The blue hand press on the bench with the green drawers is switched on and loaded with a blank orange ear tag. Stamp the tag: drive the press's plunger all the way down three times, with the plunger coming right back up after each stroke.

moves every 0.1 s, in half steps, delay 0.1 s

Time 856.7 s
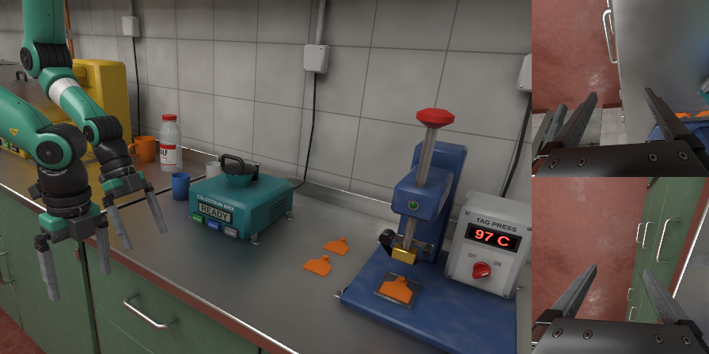C521 R425607376500600500557500583080e382503371 L442606413539588473557500582080e376516458

hold
B505500500
B516500500
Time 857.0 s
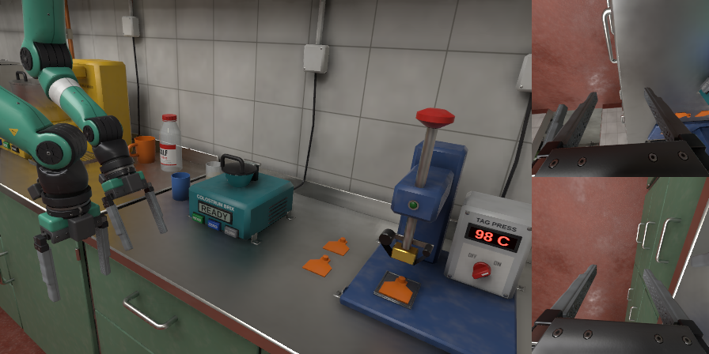C521 R425607376500600500557500582080e382503371 L442606413539588473557500582080e376516458

B532500501
B546500501
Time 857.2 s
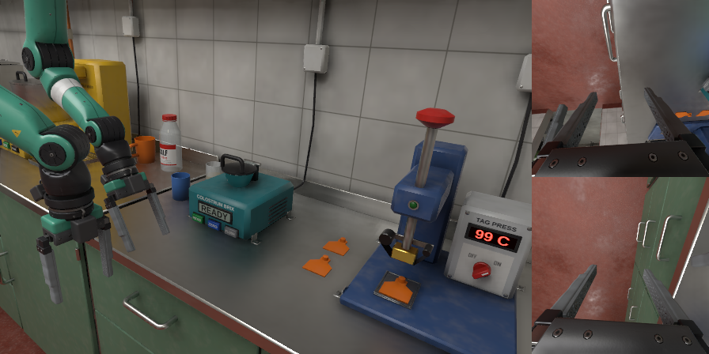C521 R428607374500600500557500582080e383503370 L445606411539588473557500582080e378516457

B555500501
B558500501
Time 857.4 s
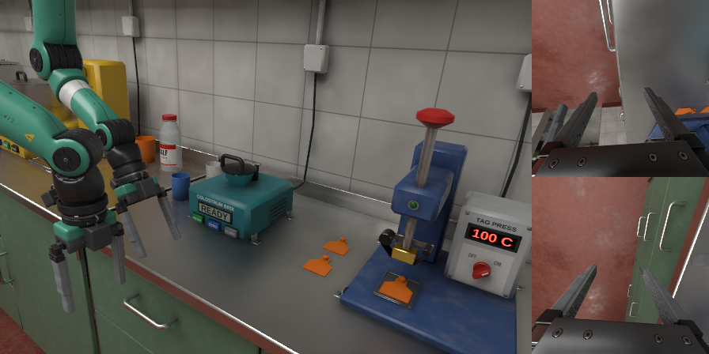C521 R436607368500600500556500583080e391503365 L453606405540588473557500582080e386516452

B556500501
B549500501
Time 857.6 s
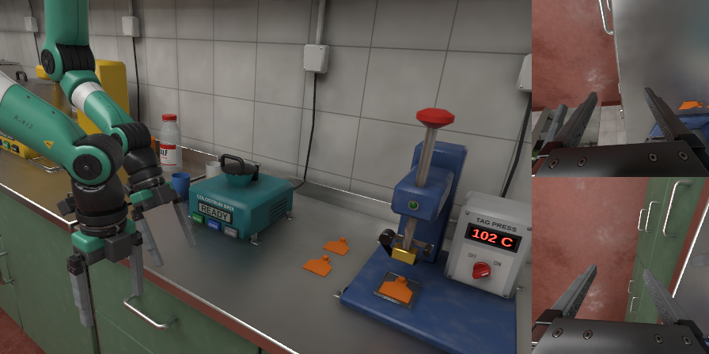C521 R447607361500600500556500583080e401503358 L464606399540588473557500582080e396516445

B537500501
B522500500
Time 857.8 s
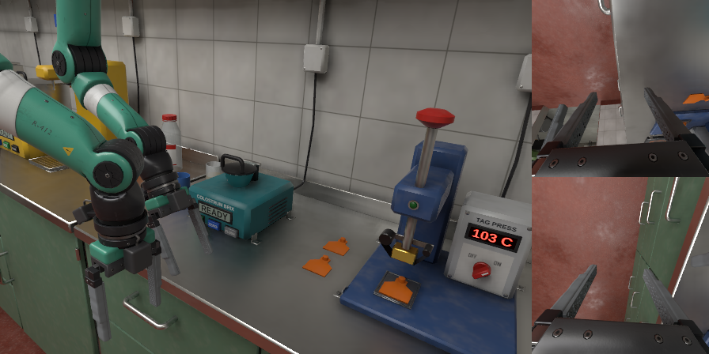C521 R455607355500600500556500583080e410503352 L472606393540588473556500583080e405516439

hold
hold
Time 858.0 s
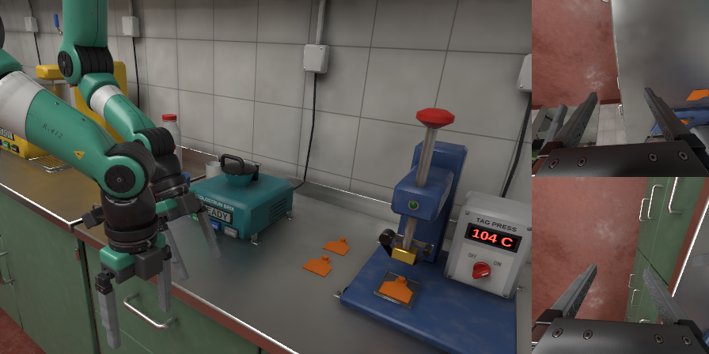C521 R459607353500600500556500583080e415503348 L475606391540588473556500583080e409516436

hold
hold
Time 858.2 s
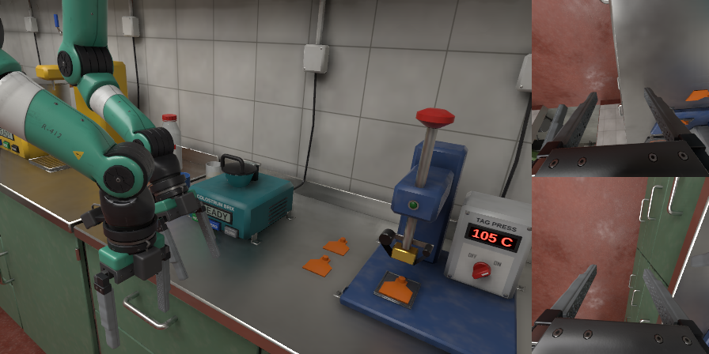C521 R458607353500600500556500583080e415503348 L475606391539588473556500583080e409516436

hold
hold
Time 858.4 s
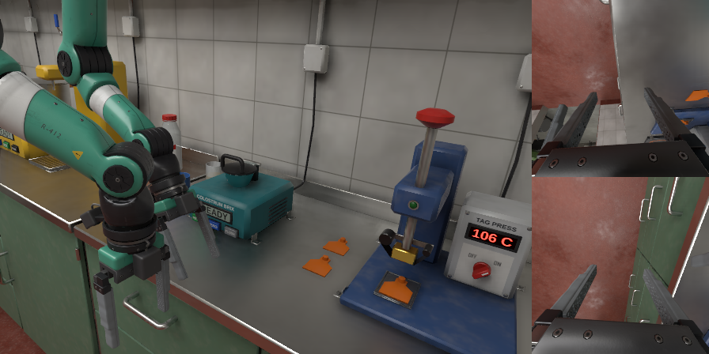C521 R458607354500600500556500583080e415503349 L475606391539588473557500583080e409516436

L522480500497496493500
L545456502495494487500
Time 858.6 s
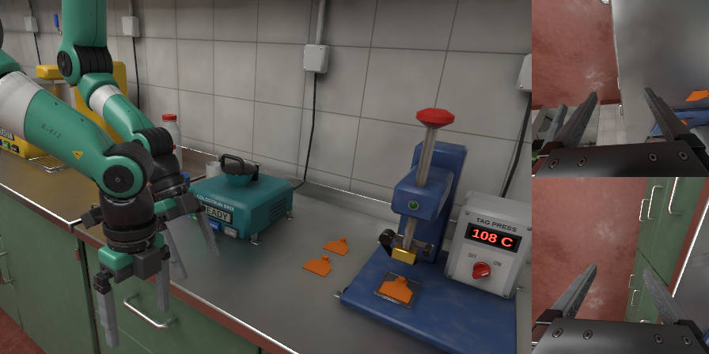C521 R458607353500600500556500583080e415503349 L475606391540588473556500583080e409516436

L573428504492490477500
L588410507488486472460
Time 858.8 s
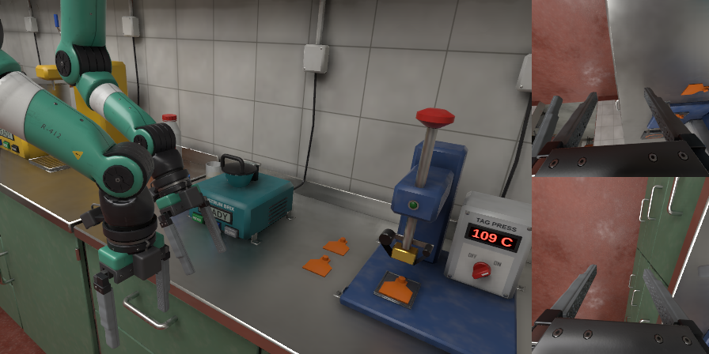C521 R458607353500600500556500583080e415503348 L479601391544585472555499584080e408516436

L595398507486484468460
L595392510486484468460
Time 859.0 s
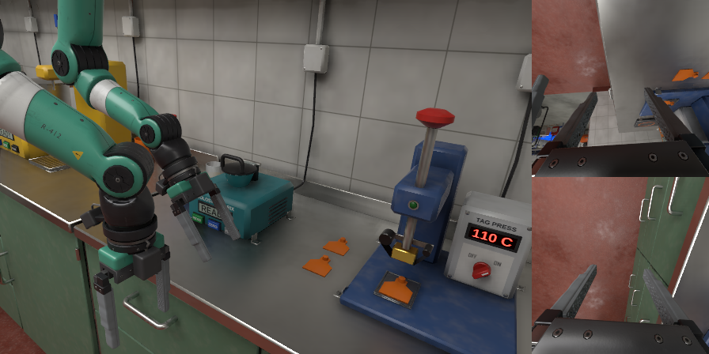C521 R458607353500600500556500583080e415503348 L488593392553580471551498586080e407516435

L594390509488484468460
L592390510489486470460
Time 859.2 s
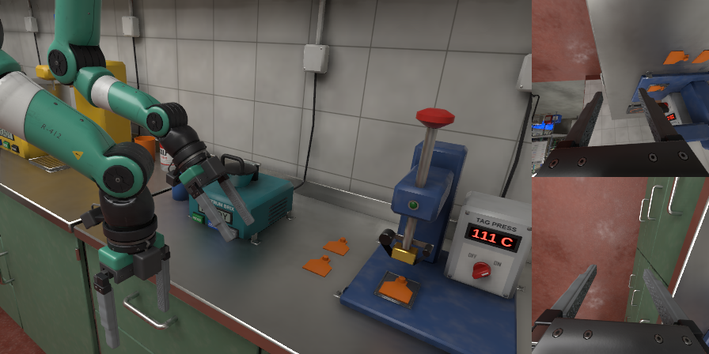C521 R458607353500600500556500583080e415503348 L496583392562573470546497589053e406516434

L590390511489486470460
L589390513488486472468
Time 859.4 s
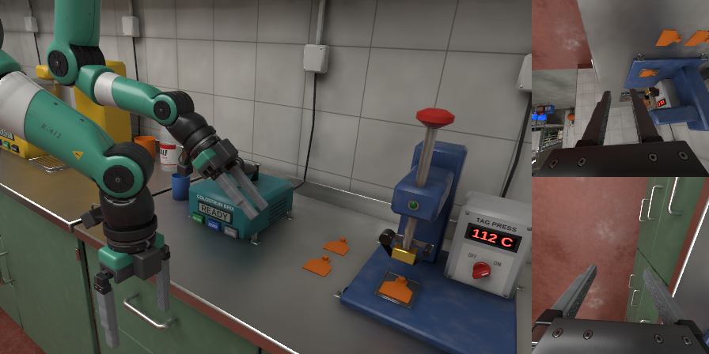C521 R458607353500600500556500583080e415503348 L504573393569566471542496591025e406516433

L587390511489488473500
L590390511491488474500
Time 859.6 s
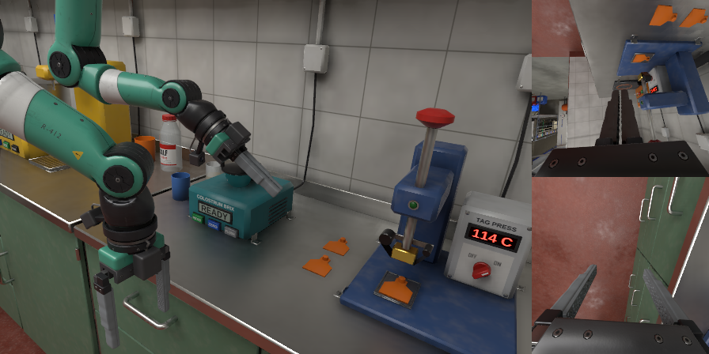C521 R458607353500600500556500583080e415503348 L512563394576559471538496593000e408517431

L590390511492488477500
L590392511490488479500
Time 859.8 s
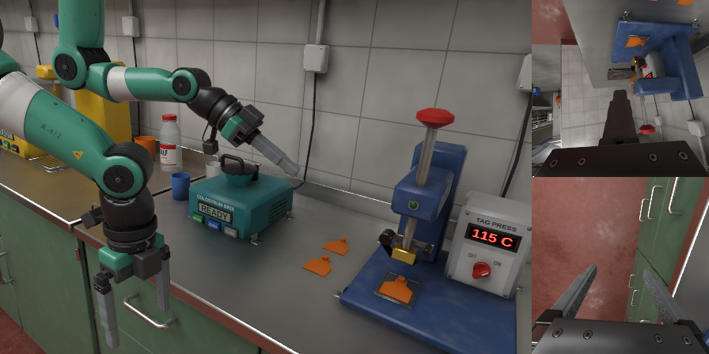C521 R458607353500600500556500583080e415503348 L520554395581552473534496594000e410517430

L591394509492490480500
L594398509492492480500
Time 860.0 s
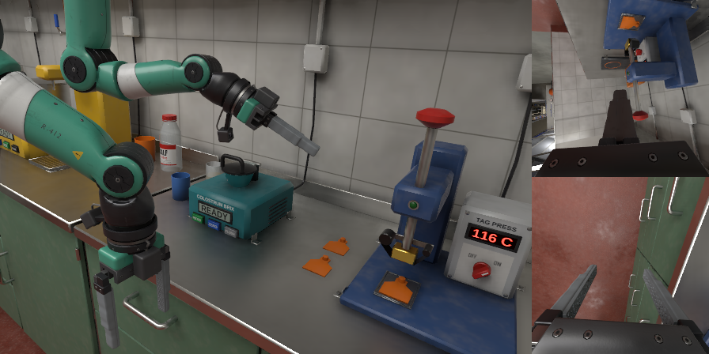C521 R458607353500600500556500583080e415503348 L528544396585546474531497595000e415518428

L598400507494492481500
L601406504493492483500
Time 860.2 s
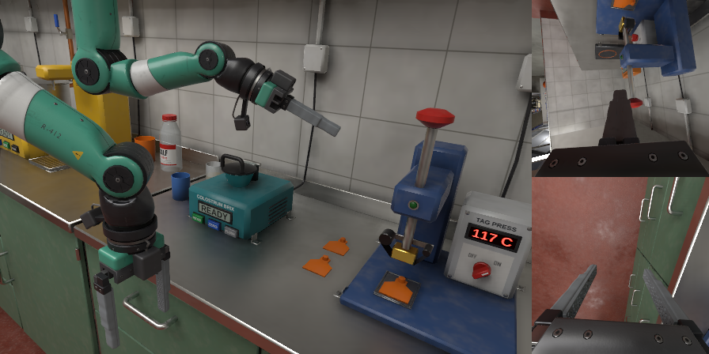C521 R458607353500600500556500583080e415503348 L537535397588540475528497596000e422519426

L607414501493492485500
L610424499495492487500
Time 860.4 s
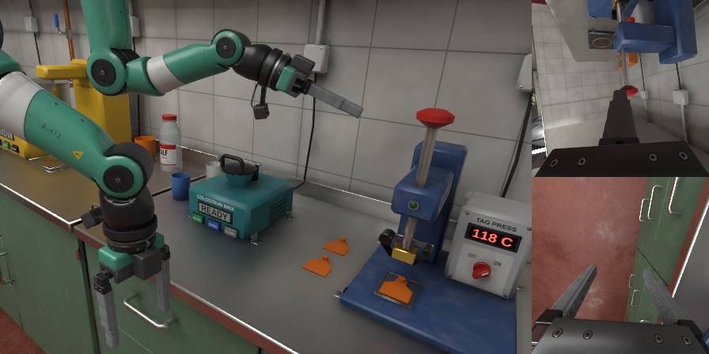C521 R458607353500600500556500583080e415503348 L546526397591535477526498597000e429518424

L607440496495494487500
L598456492496494488500
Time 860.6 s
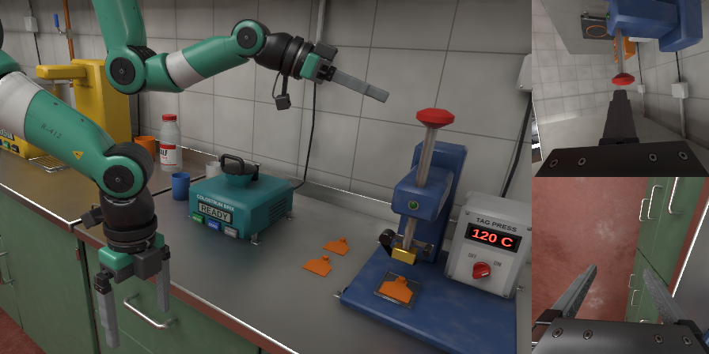C521 R458607353500600500556500583080e415503348 L556520397592531478524499597000e439517423

L579476491497496491500
L557488491496496492500
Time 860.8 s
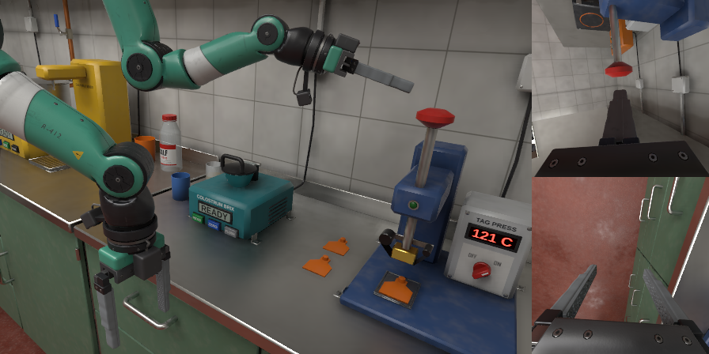C521 R458607353500600500556500583080e415503348 L565516396594527479522499598000e447515421

L532498496
L514502497499498497500
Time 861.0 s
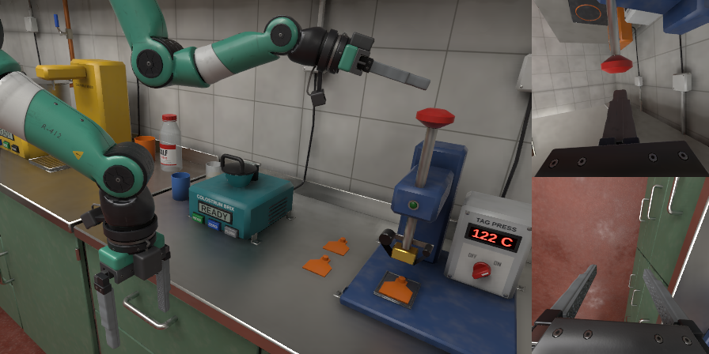C521 R458607353500600500556500583080e415503348 L570515395595525480521500598000e452513420

L503502499
hold
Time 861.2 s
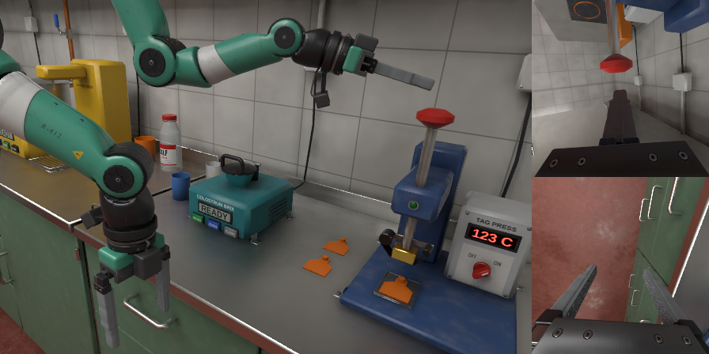C521 R458607353500600500556500583080e415503348 L571515395595524480520500598000e453513420

hold
hold
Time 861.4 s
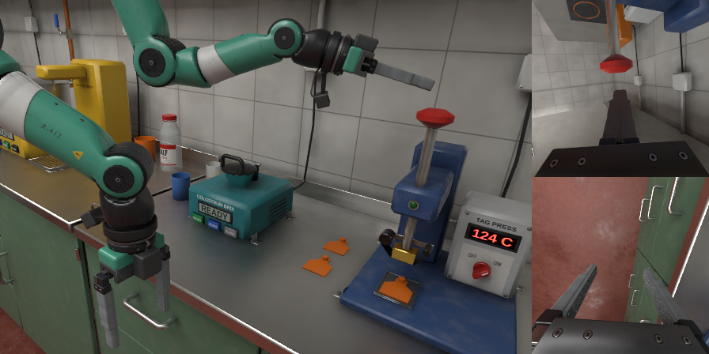C521 R458607353500600500556500583080e415503348 L571515395595524480520500598000e453513420

hold
hold
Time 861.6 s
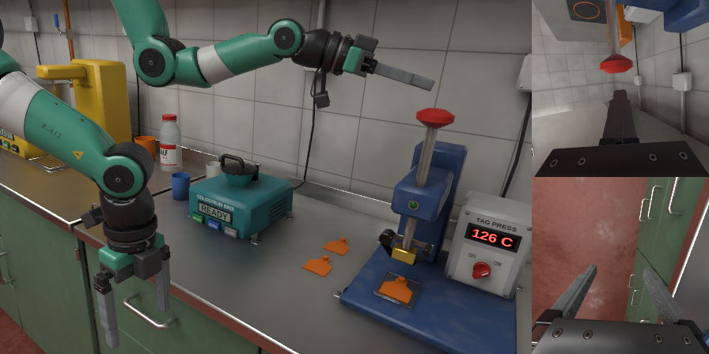C521 R458607353500600500556500583080e415503348 L571515395595524480520500598000e453513420

hold
hold
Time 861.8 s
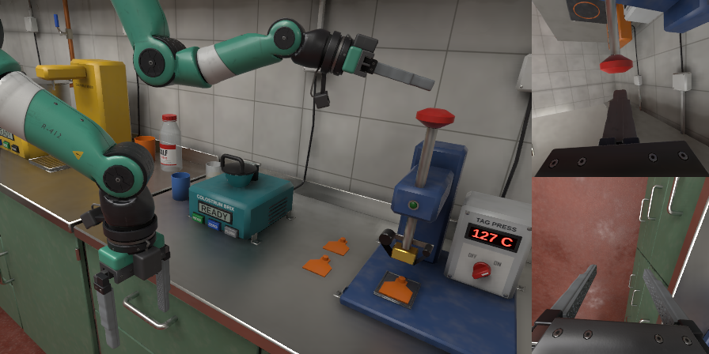C521 R458607353500600500556500583080e415503348 L571515395595524480520500598000e453513420

hold
hold
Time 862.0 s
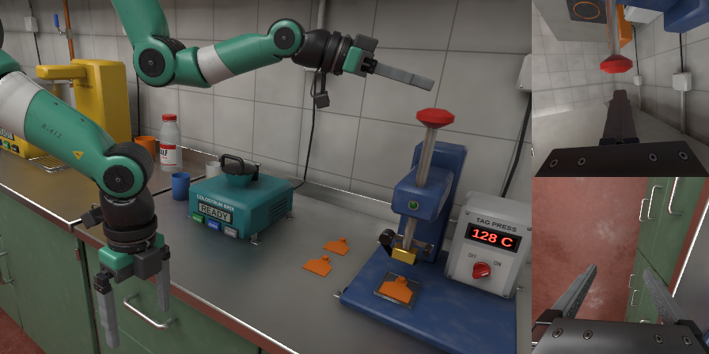C521 R458607353500600500556500583080e415503348 L571515395595524480520500598000e453513420

hold
hold
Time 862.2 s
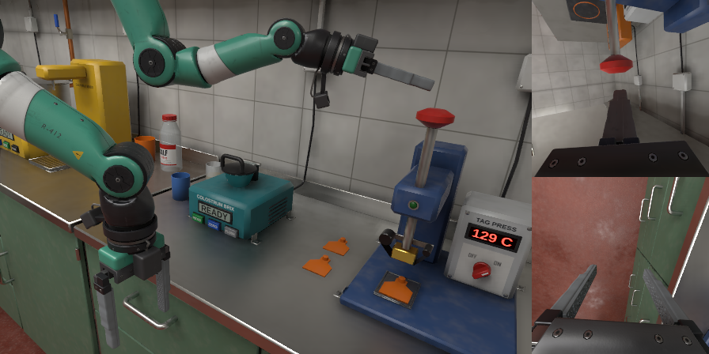C521 R458607353500600500556500583080e415503348 L571515395595524480520500598000e453513420

hold
hold
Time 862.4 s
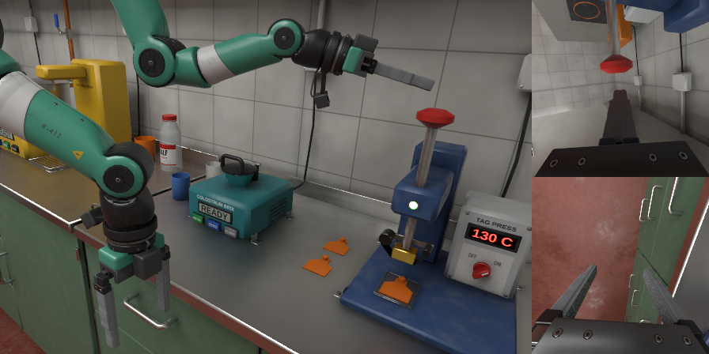C521 R458607353500600500556500583080e415503348 L571515395595524480520500598000e453513420

L517516493502500508500
L531536487503500514500
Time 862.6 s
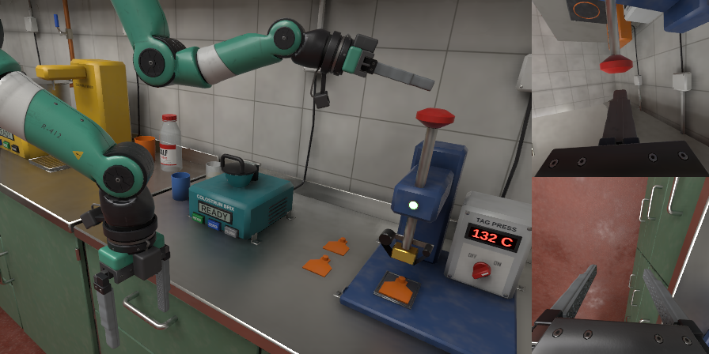C521 R458607353500600500556500583080e415503348 L571515395595524480520500598000e453513420

L531558487503502514500
L516578494
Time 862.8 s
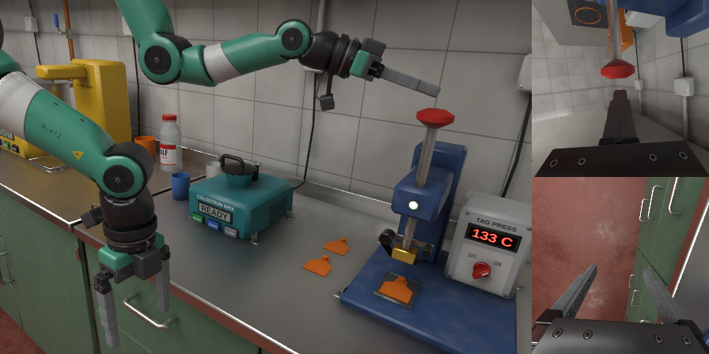C521 R458607353500600500556500583080e415503348 L574519394594529481520500598000e456511419

L503596499
L499608502
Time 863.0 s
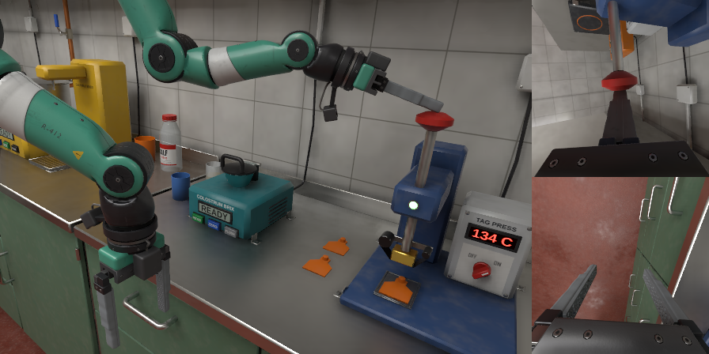C521 R458607353500600500556500583080e415503348 L575526393593531480521500598000e458510418

L496600502
L494582501
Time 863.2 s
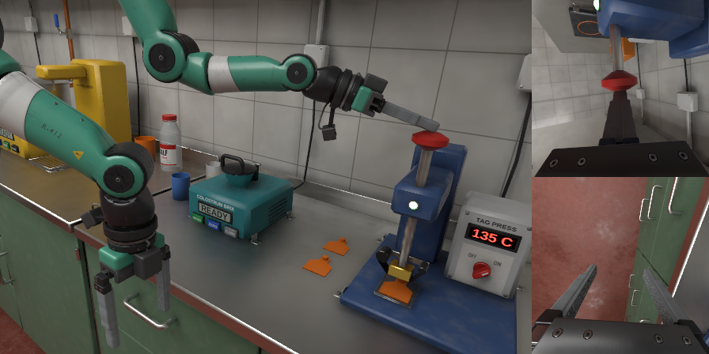C521 R458607353500600500556500583080e415503348 L576535393593530480521500598000e458510419

L494558501
L494542501
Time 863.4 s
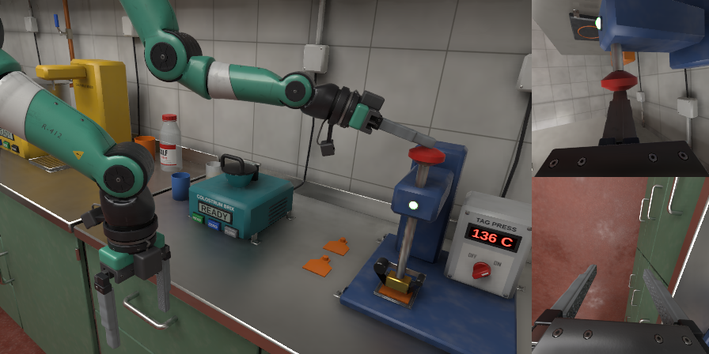C521 R458607353500600500556500583080e415503348 L576540393593529480521500598000e459510418

L494528501
L494518501
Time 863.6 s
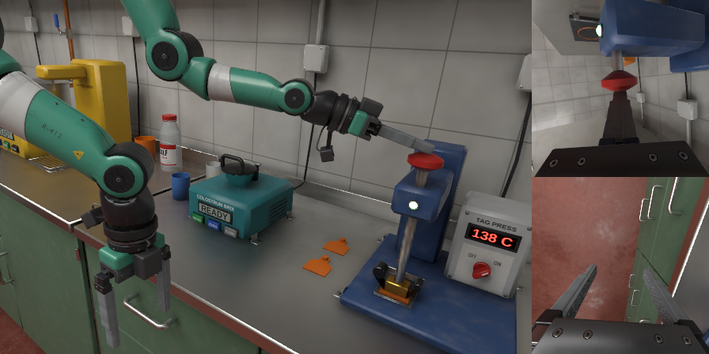C521 R458607353500600500556500583080e415503348 L576542393594528480521500598000e459510418

L494492501
L494460501
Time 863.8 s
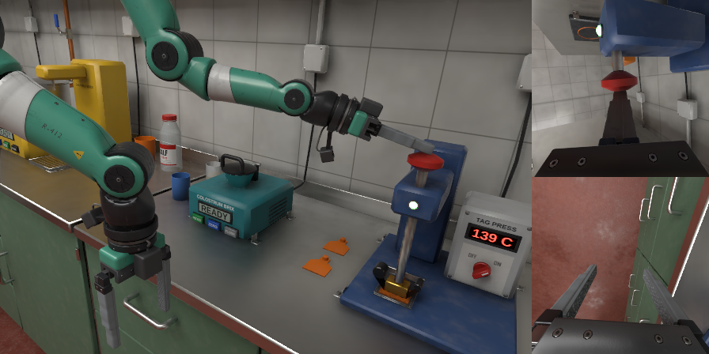C521 R458607353500600500556500583080e415503348 L576542393594529480521500598000e459510418

L494422501
L497402501
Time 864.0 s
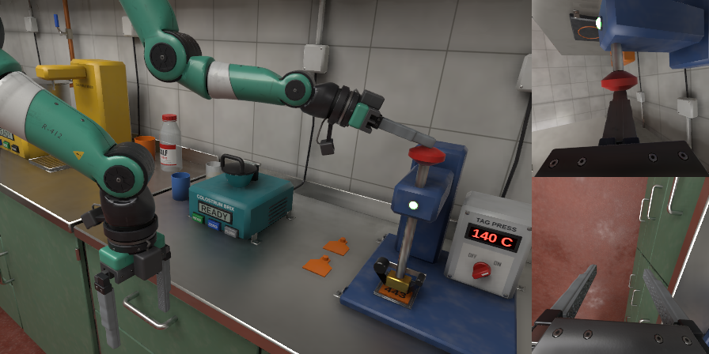C521 R458607353500600500556500583080e415503348 L575537393593530480521500598000e459510418

L497406501
L499420502
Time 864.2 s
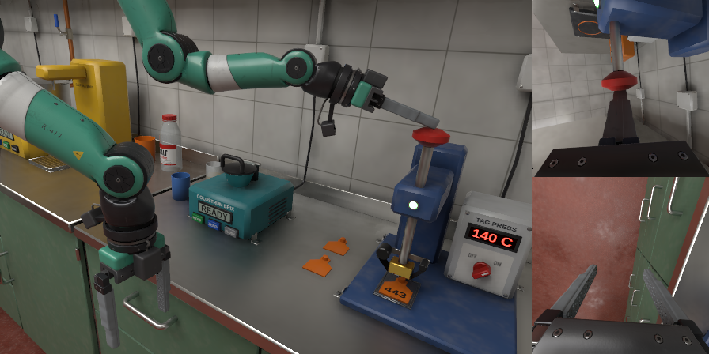C521 R458607353500600500556500583080e415503348 L575528393593531480521500598000e458511419

L500450500
L500478500
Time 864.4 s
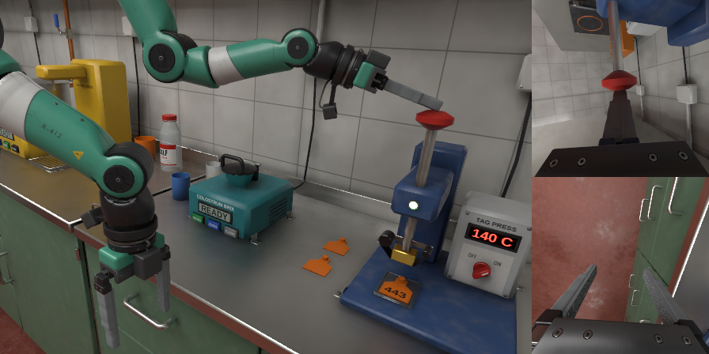C521 R458607353500600500556500583080e415503348 L575522394593531480521500598000e458510419

L500520500
L500556500
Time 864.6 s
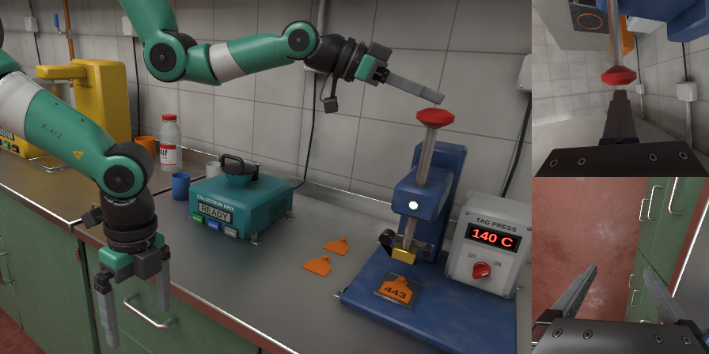C521 R458607353500600500556500583080e415503348 L575520394593531480521500598000e459510418

L500590500
L498606499
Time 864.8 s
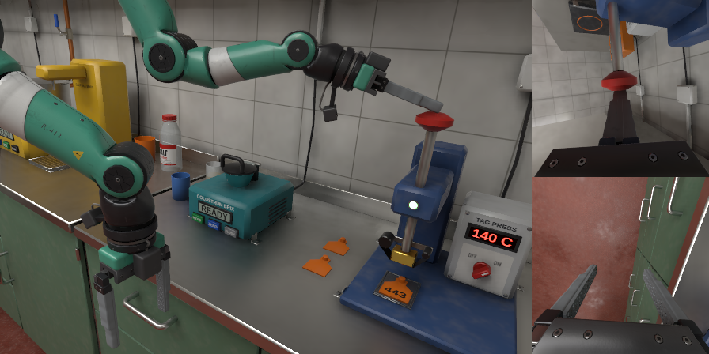C521 R458607353500600500556500583080e415503348 L575526393593531480521500598000e458510419

L497600501
L494582501
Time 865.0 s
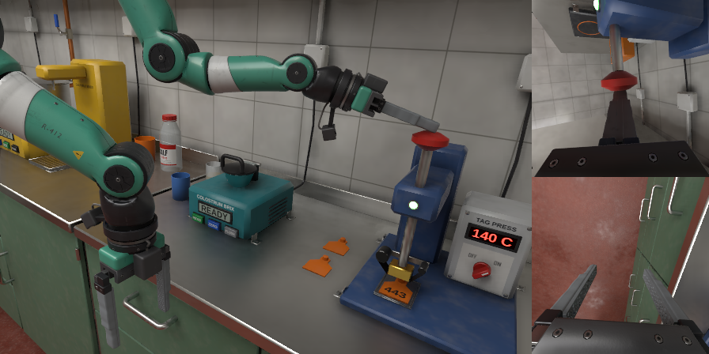C521 R458607353500600500556500583080e415503348 L576534393593530480521500598000e458510419

L494558501
L494542501
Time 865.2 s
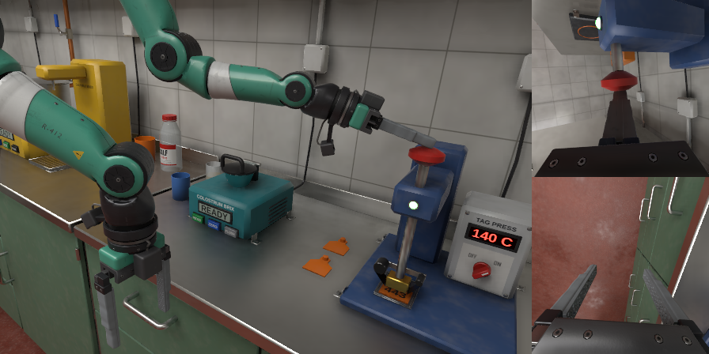C521 R458607353500600500556500583080e415503348 L576540393594529480521500598000e459510418

L494530501
L494520501
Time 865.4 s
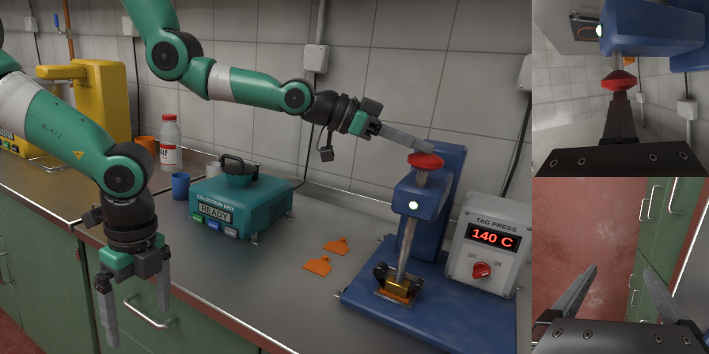C521 R458607353500600500556500583080e415503348 L576542393594528480521500598000e459510418

L494494501
L494460501
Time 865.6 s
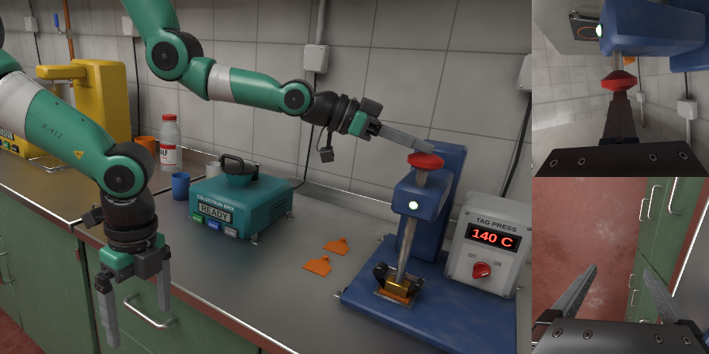C521 R458607353500600500556500583080e415503348 L576542393594528480521500598000e459510418

L494420501
L497402501
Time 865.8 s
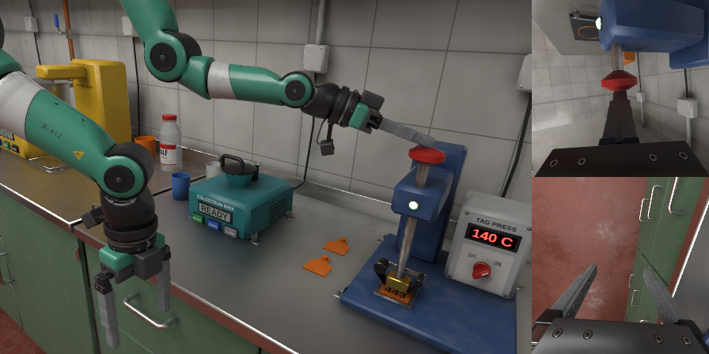C521 R458607353500600500556500583080e415503348 L575537393593530480521500598000e459510418

L497406501
L500422500
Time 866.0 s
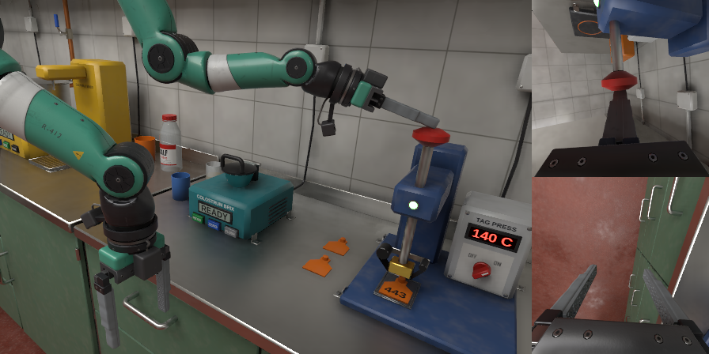C521 R458607353500600500556500583080e415503348 L575528393593531480521500598000e458511419

L500450500
L500478500
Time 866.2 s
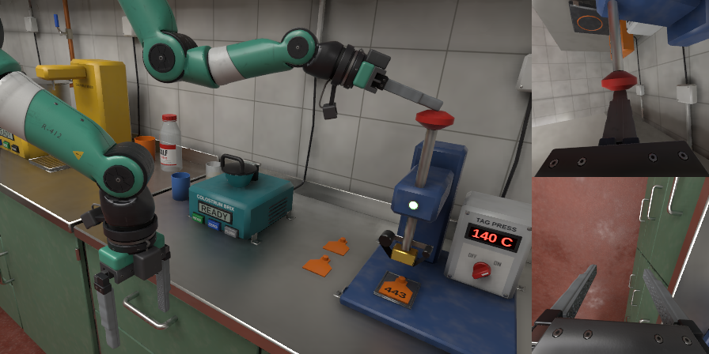C521 R458607353500600500556500583080e415503348 L575522394593531480521500598000e458510419

L500520500
L500556500
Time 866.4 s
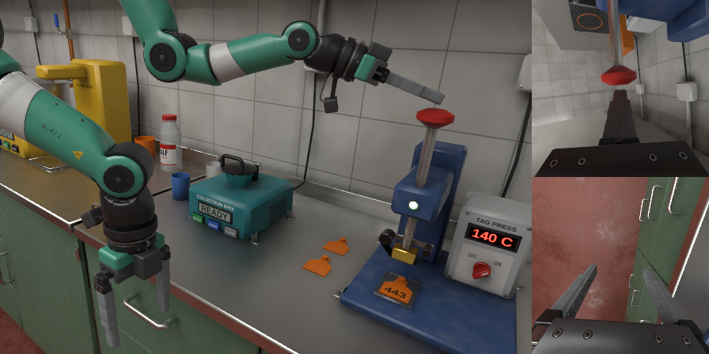C521 R458607353500600500556500583080e415503348 L575520394593531480521500598000e459510418

L500590500
L498608499
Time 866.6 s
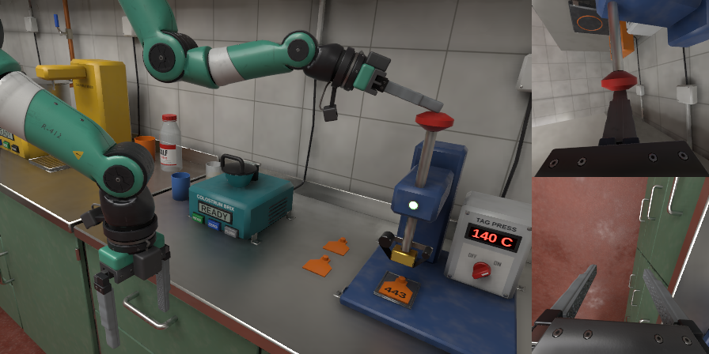C521 R458607353500600500556500583080e415503348 L575526393593531480521500598000e458510419

L497602501
L494582501
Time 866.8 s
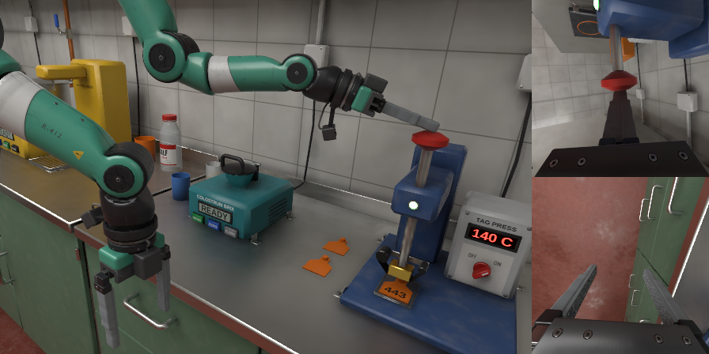C521 R458607353500600500556500583080e415503348 L576535393593530480521500598000e458510419

L494558501
L494542501
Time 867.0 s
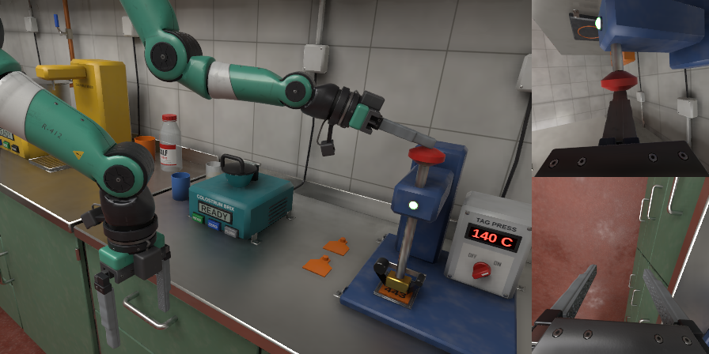C521 R458607353500600500556500583080e415503348 L576540393594529480521500598000e459510418

L494530501
L494520501
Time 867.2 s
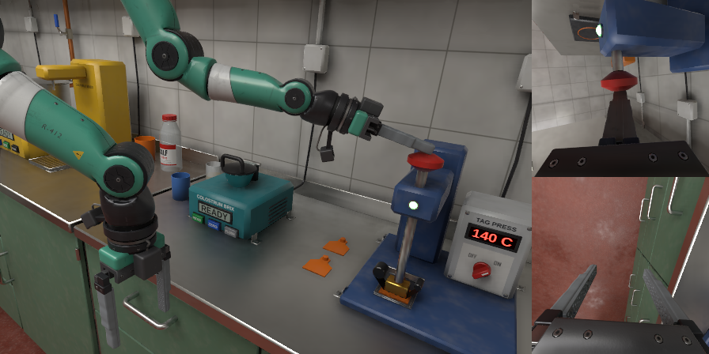C521 R458607353500600500556500583080e415503348 L576542393594528480521500598000e460510418

L494494501
L494460501
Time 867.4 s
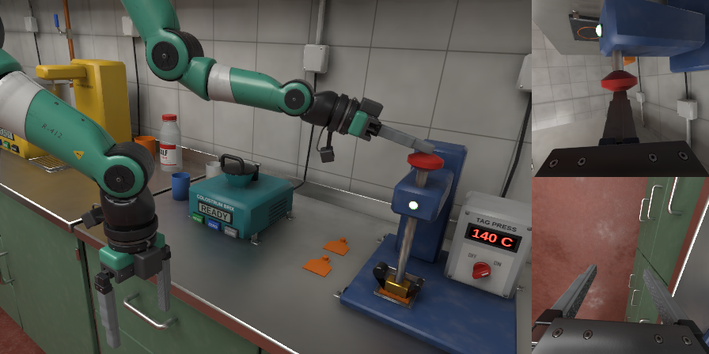C521 R458607353500600500556500583080e415503348 L576542393594528480521500598000e459510418

L494422501
L497402501
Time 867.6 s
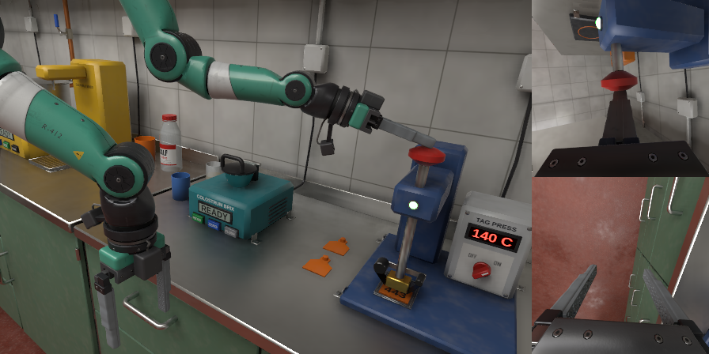C521 R458607353500600500556500583080e415503348 L576537393593530480521500598000e459510418

L497402501
L500412500
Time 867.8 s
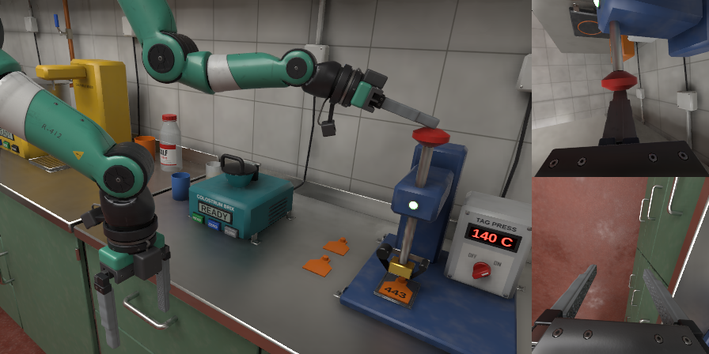C521 R458607353500600500556500583080e415503348 L575528393593531480521500598000e458511419

L500434500
L500454500
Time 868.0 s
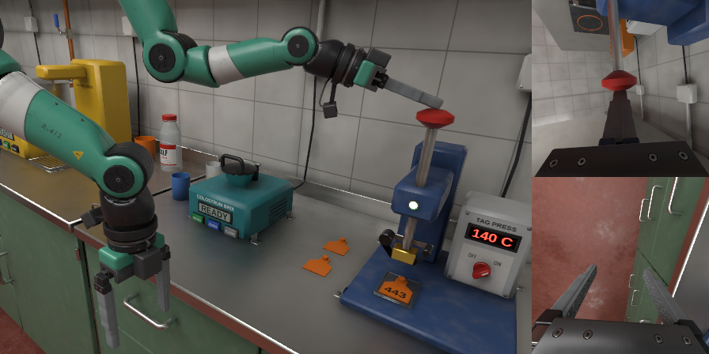C521 R458607353500600500556500583080e415503348 L575521394593531480521500598000e458510419

L500474500
hold
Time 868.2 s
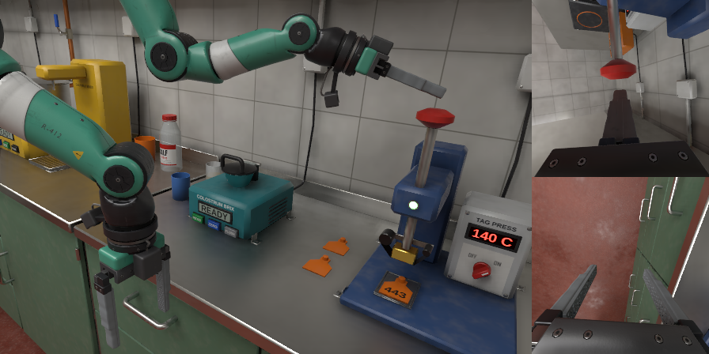C521 R458607353500600500556500583080e415503348 L575517394593531480521500598000e459510418

L500498500
hold
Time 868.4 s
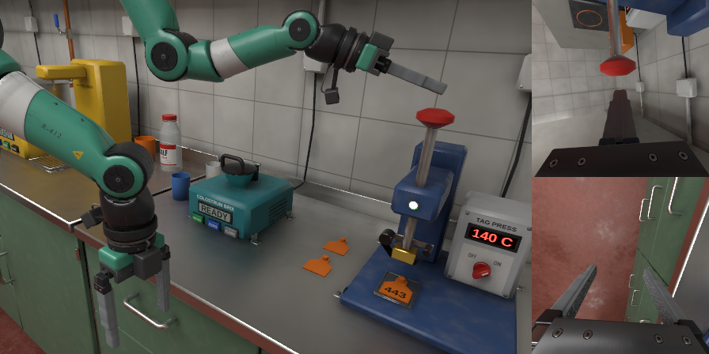C521 R458607353500600500556500583080e415503348 L575516394593531480521500598000e459510418

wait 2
L475496505499500497540
L446490511499500494540
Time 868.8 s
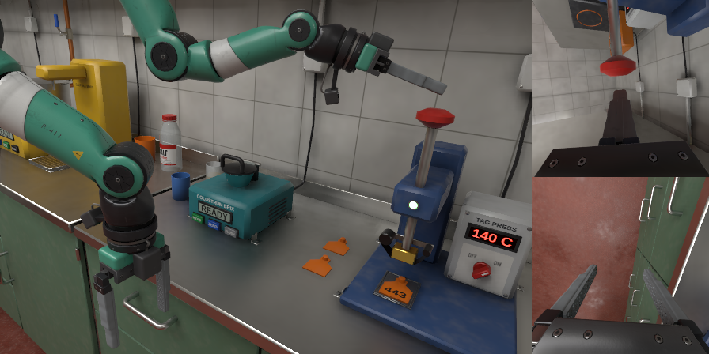C521 R458607353500600500556500583080e415503348 L575516394593531480521500598000e459510418

L411488519498500492540
L392486523497500491540
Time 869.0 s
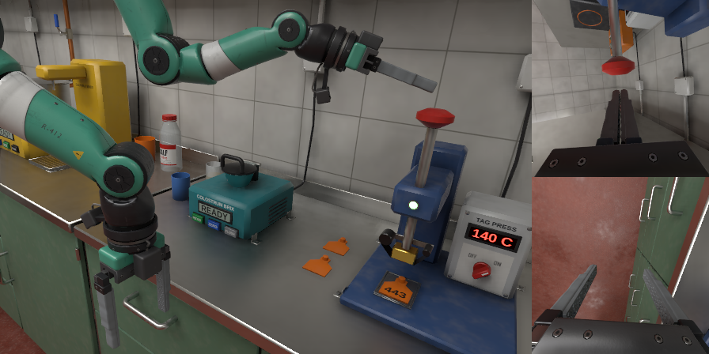C521 R458607353500600500556500583080e415503348 L569515395593529480521500598009e455512419

L380490526497500491540
L378492525498500489540
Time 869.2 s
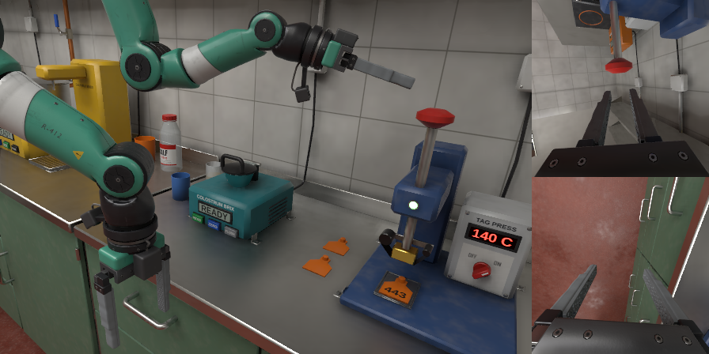C521 R458607353500600500556500583080e415503348 L559514397594527480521500598038e447515421

L398496522500500490535
L421498516498500492500
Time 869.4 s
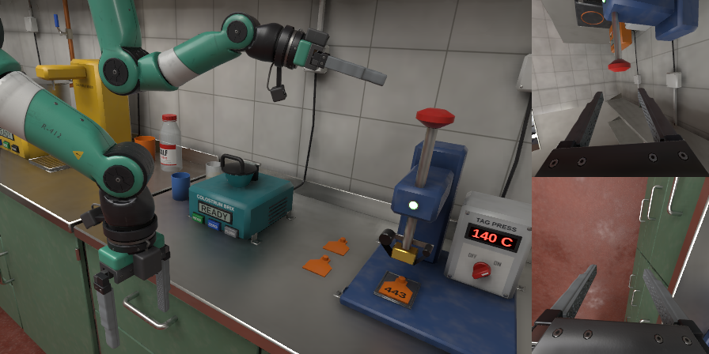C521 R458607353500600500556500583080e415503348 L548514399595524480521500598067e436518423

L455498508
L481500504
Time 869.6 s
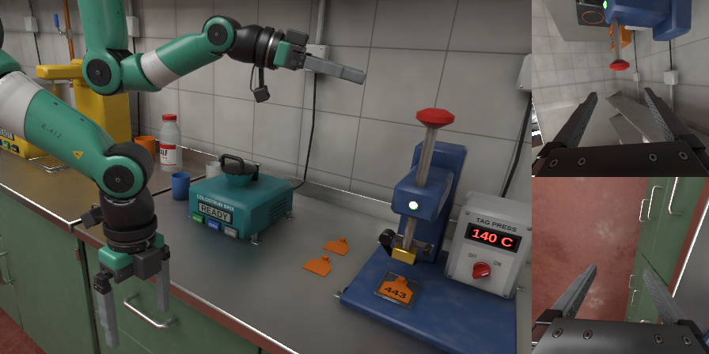C521 R458607353500600500556500583080e415503348 L542514401595521479521500598080e427519425

hold
hold
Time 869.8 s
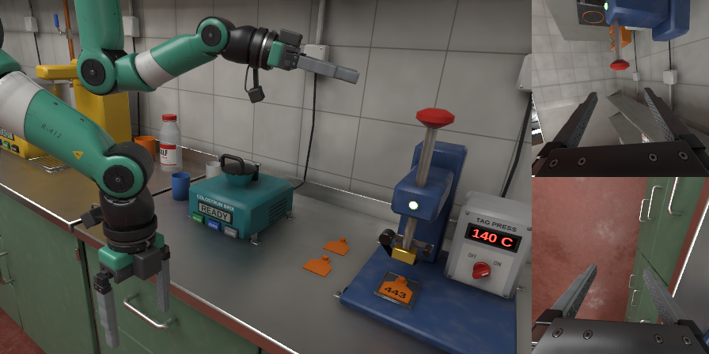C521 R458607353500600500556500583080e415503348 L541514401596521479521500598080e424519426

hold
hold
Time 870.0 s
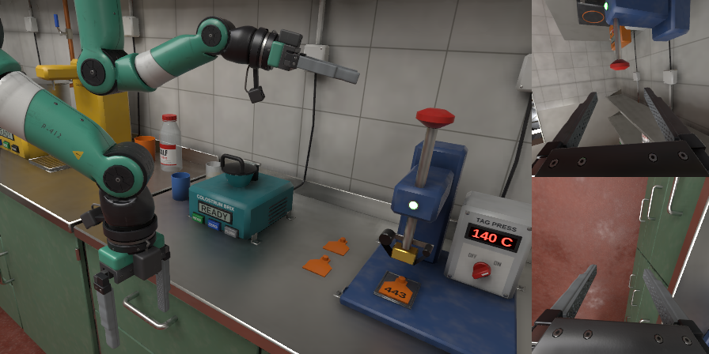C521 R458607353500600500556500583080e415503348 L541514401596521479521500598080e424519426

hold
hold
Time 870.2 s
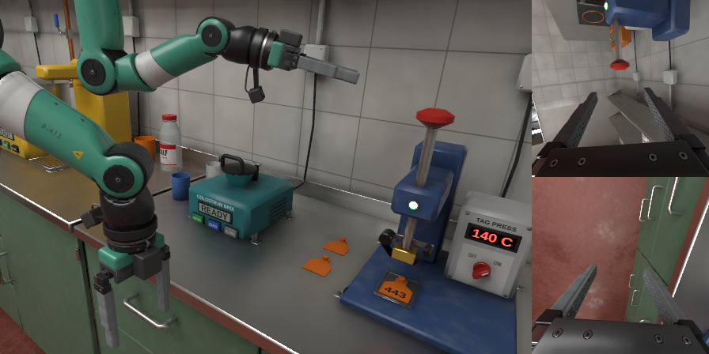C521 R458607353500600500556500583080e415503348 L541514401596521479521500598080e424519426

hold
hold
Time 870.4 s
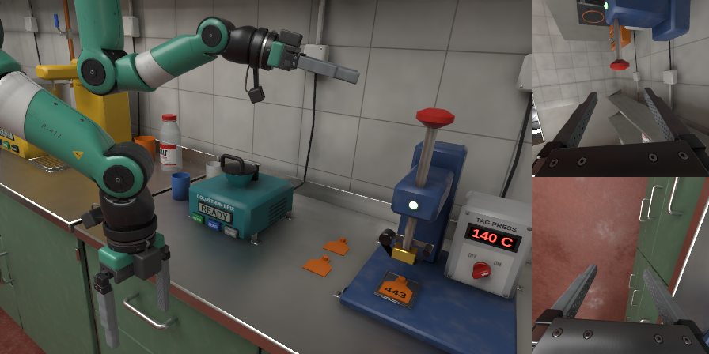C521 R458607353500600500556500583080e415503348 L541514401596521479521500598080e424519426

hold
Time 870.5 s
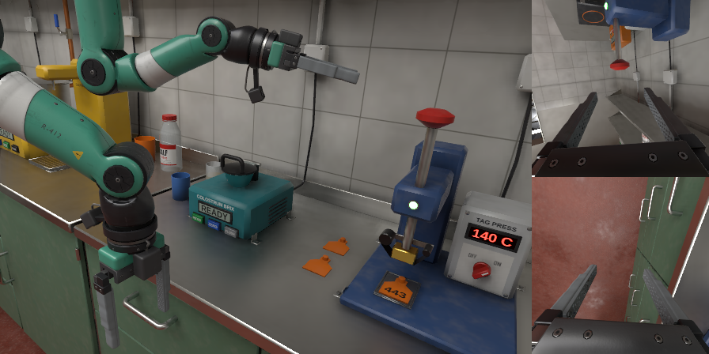C521 R458607353500600500556500583080e415503348 L541514401596521479521500598080e424519426

hold
hold
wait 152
done
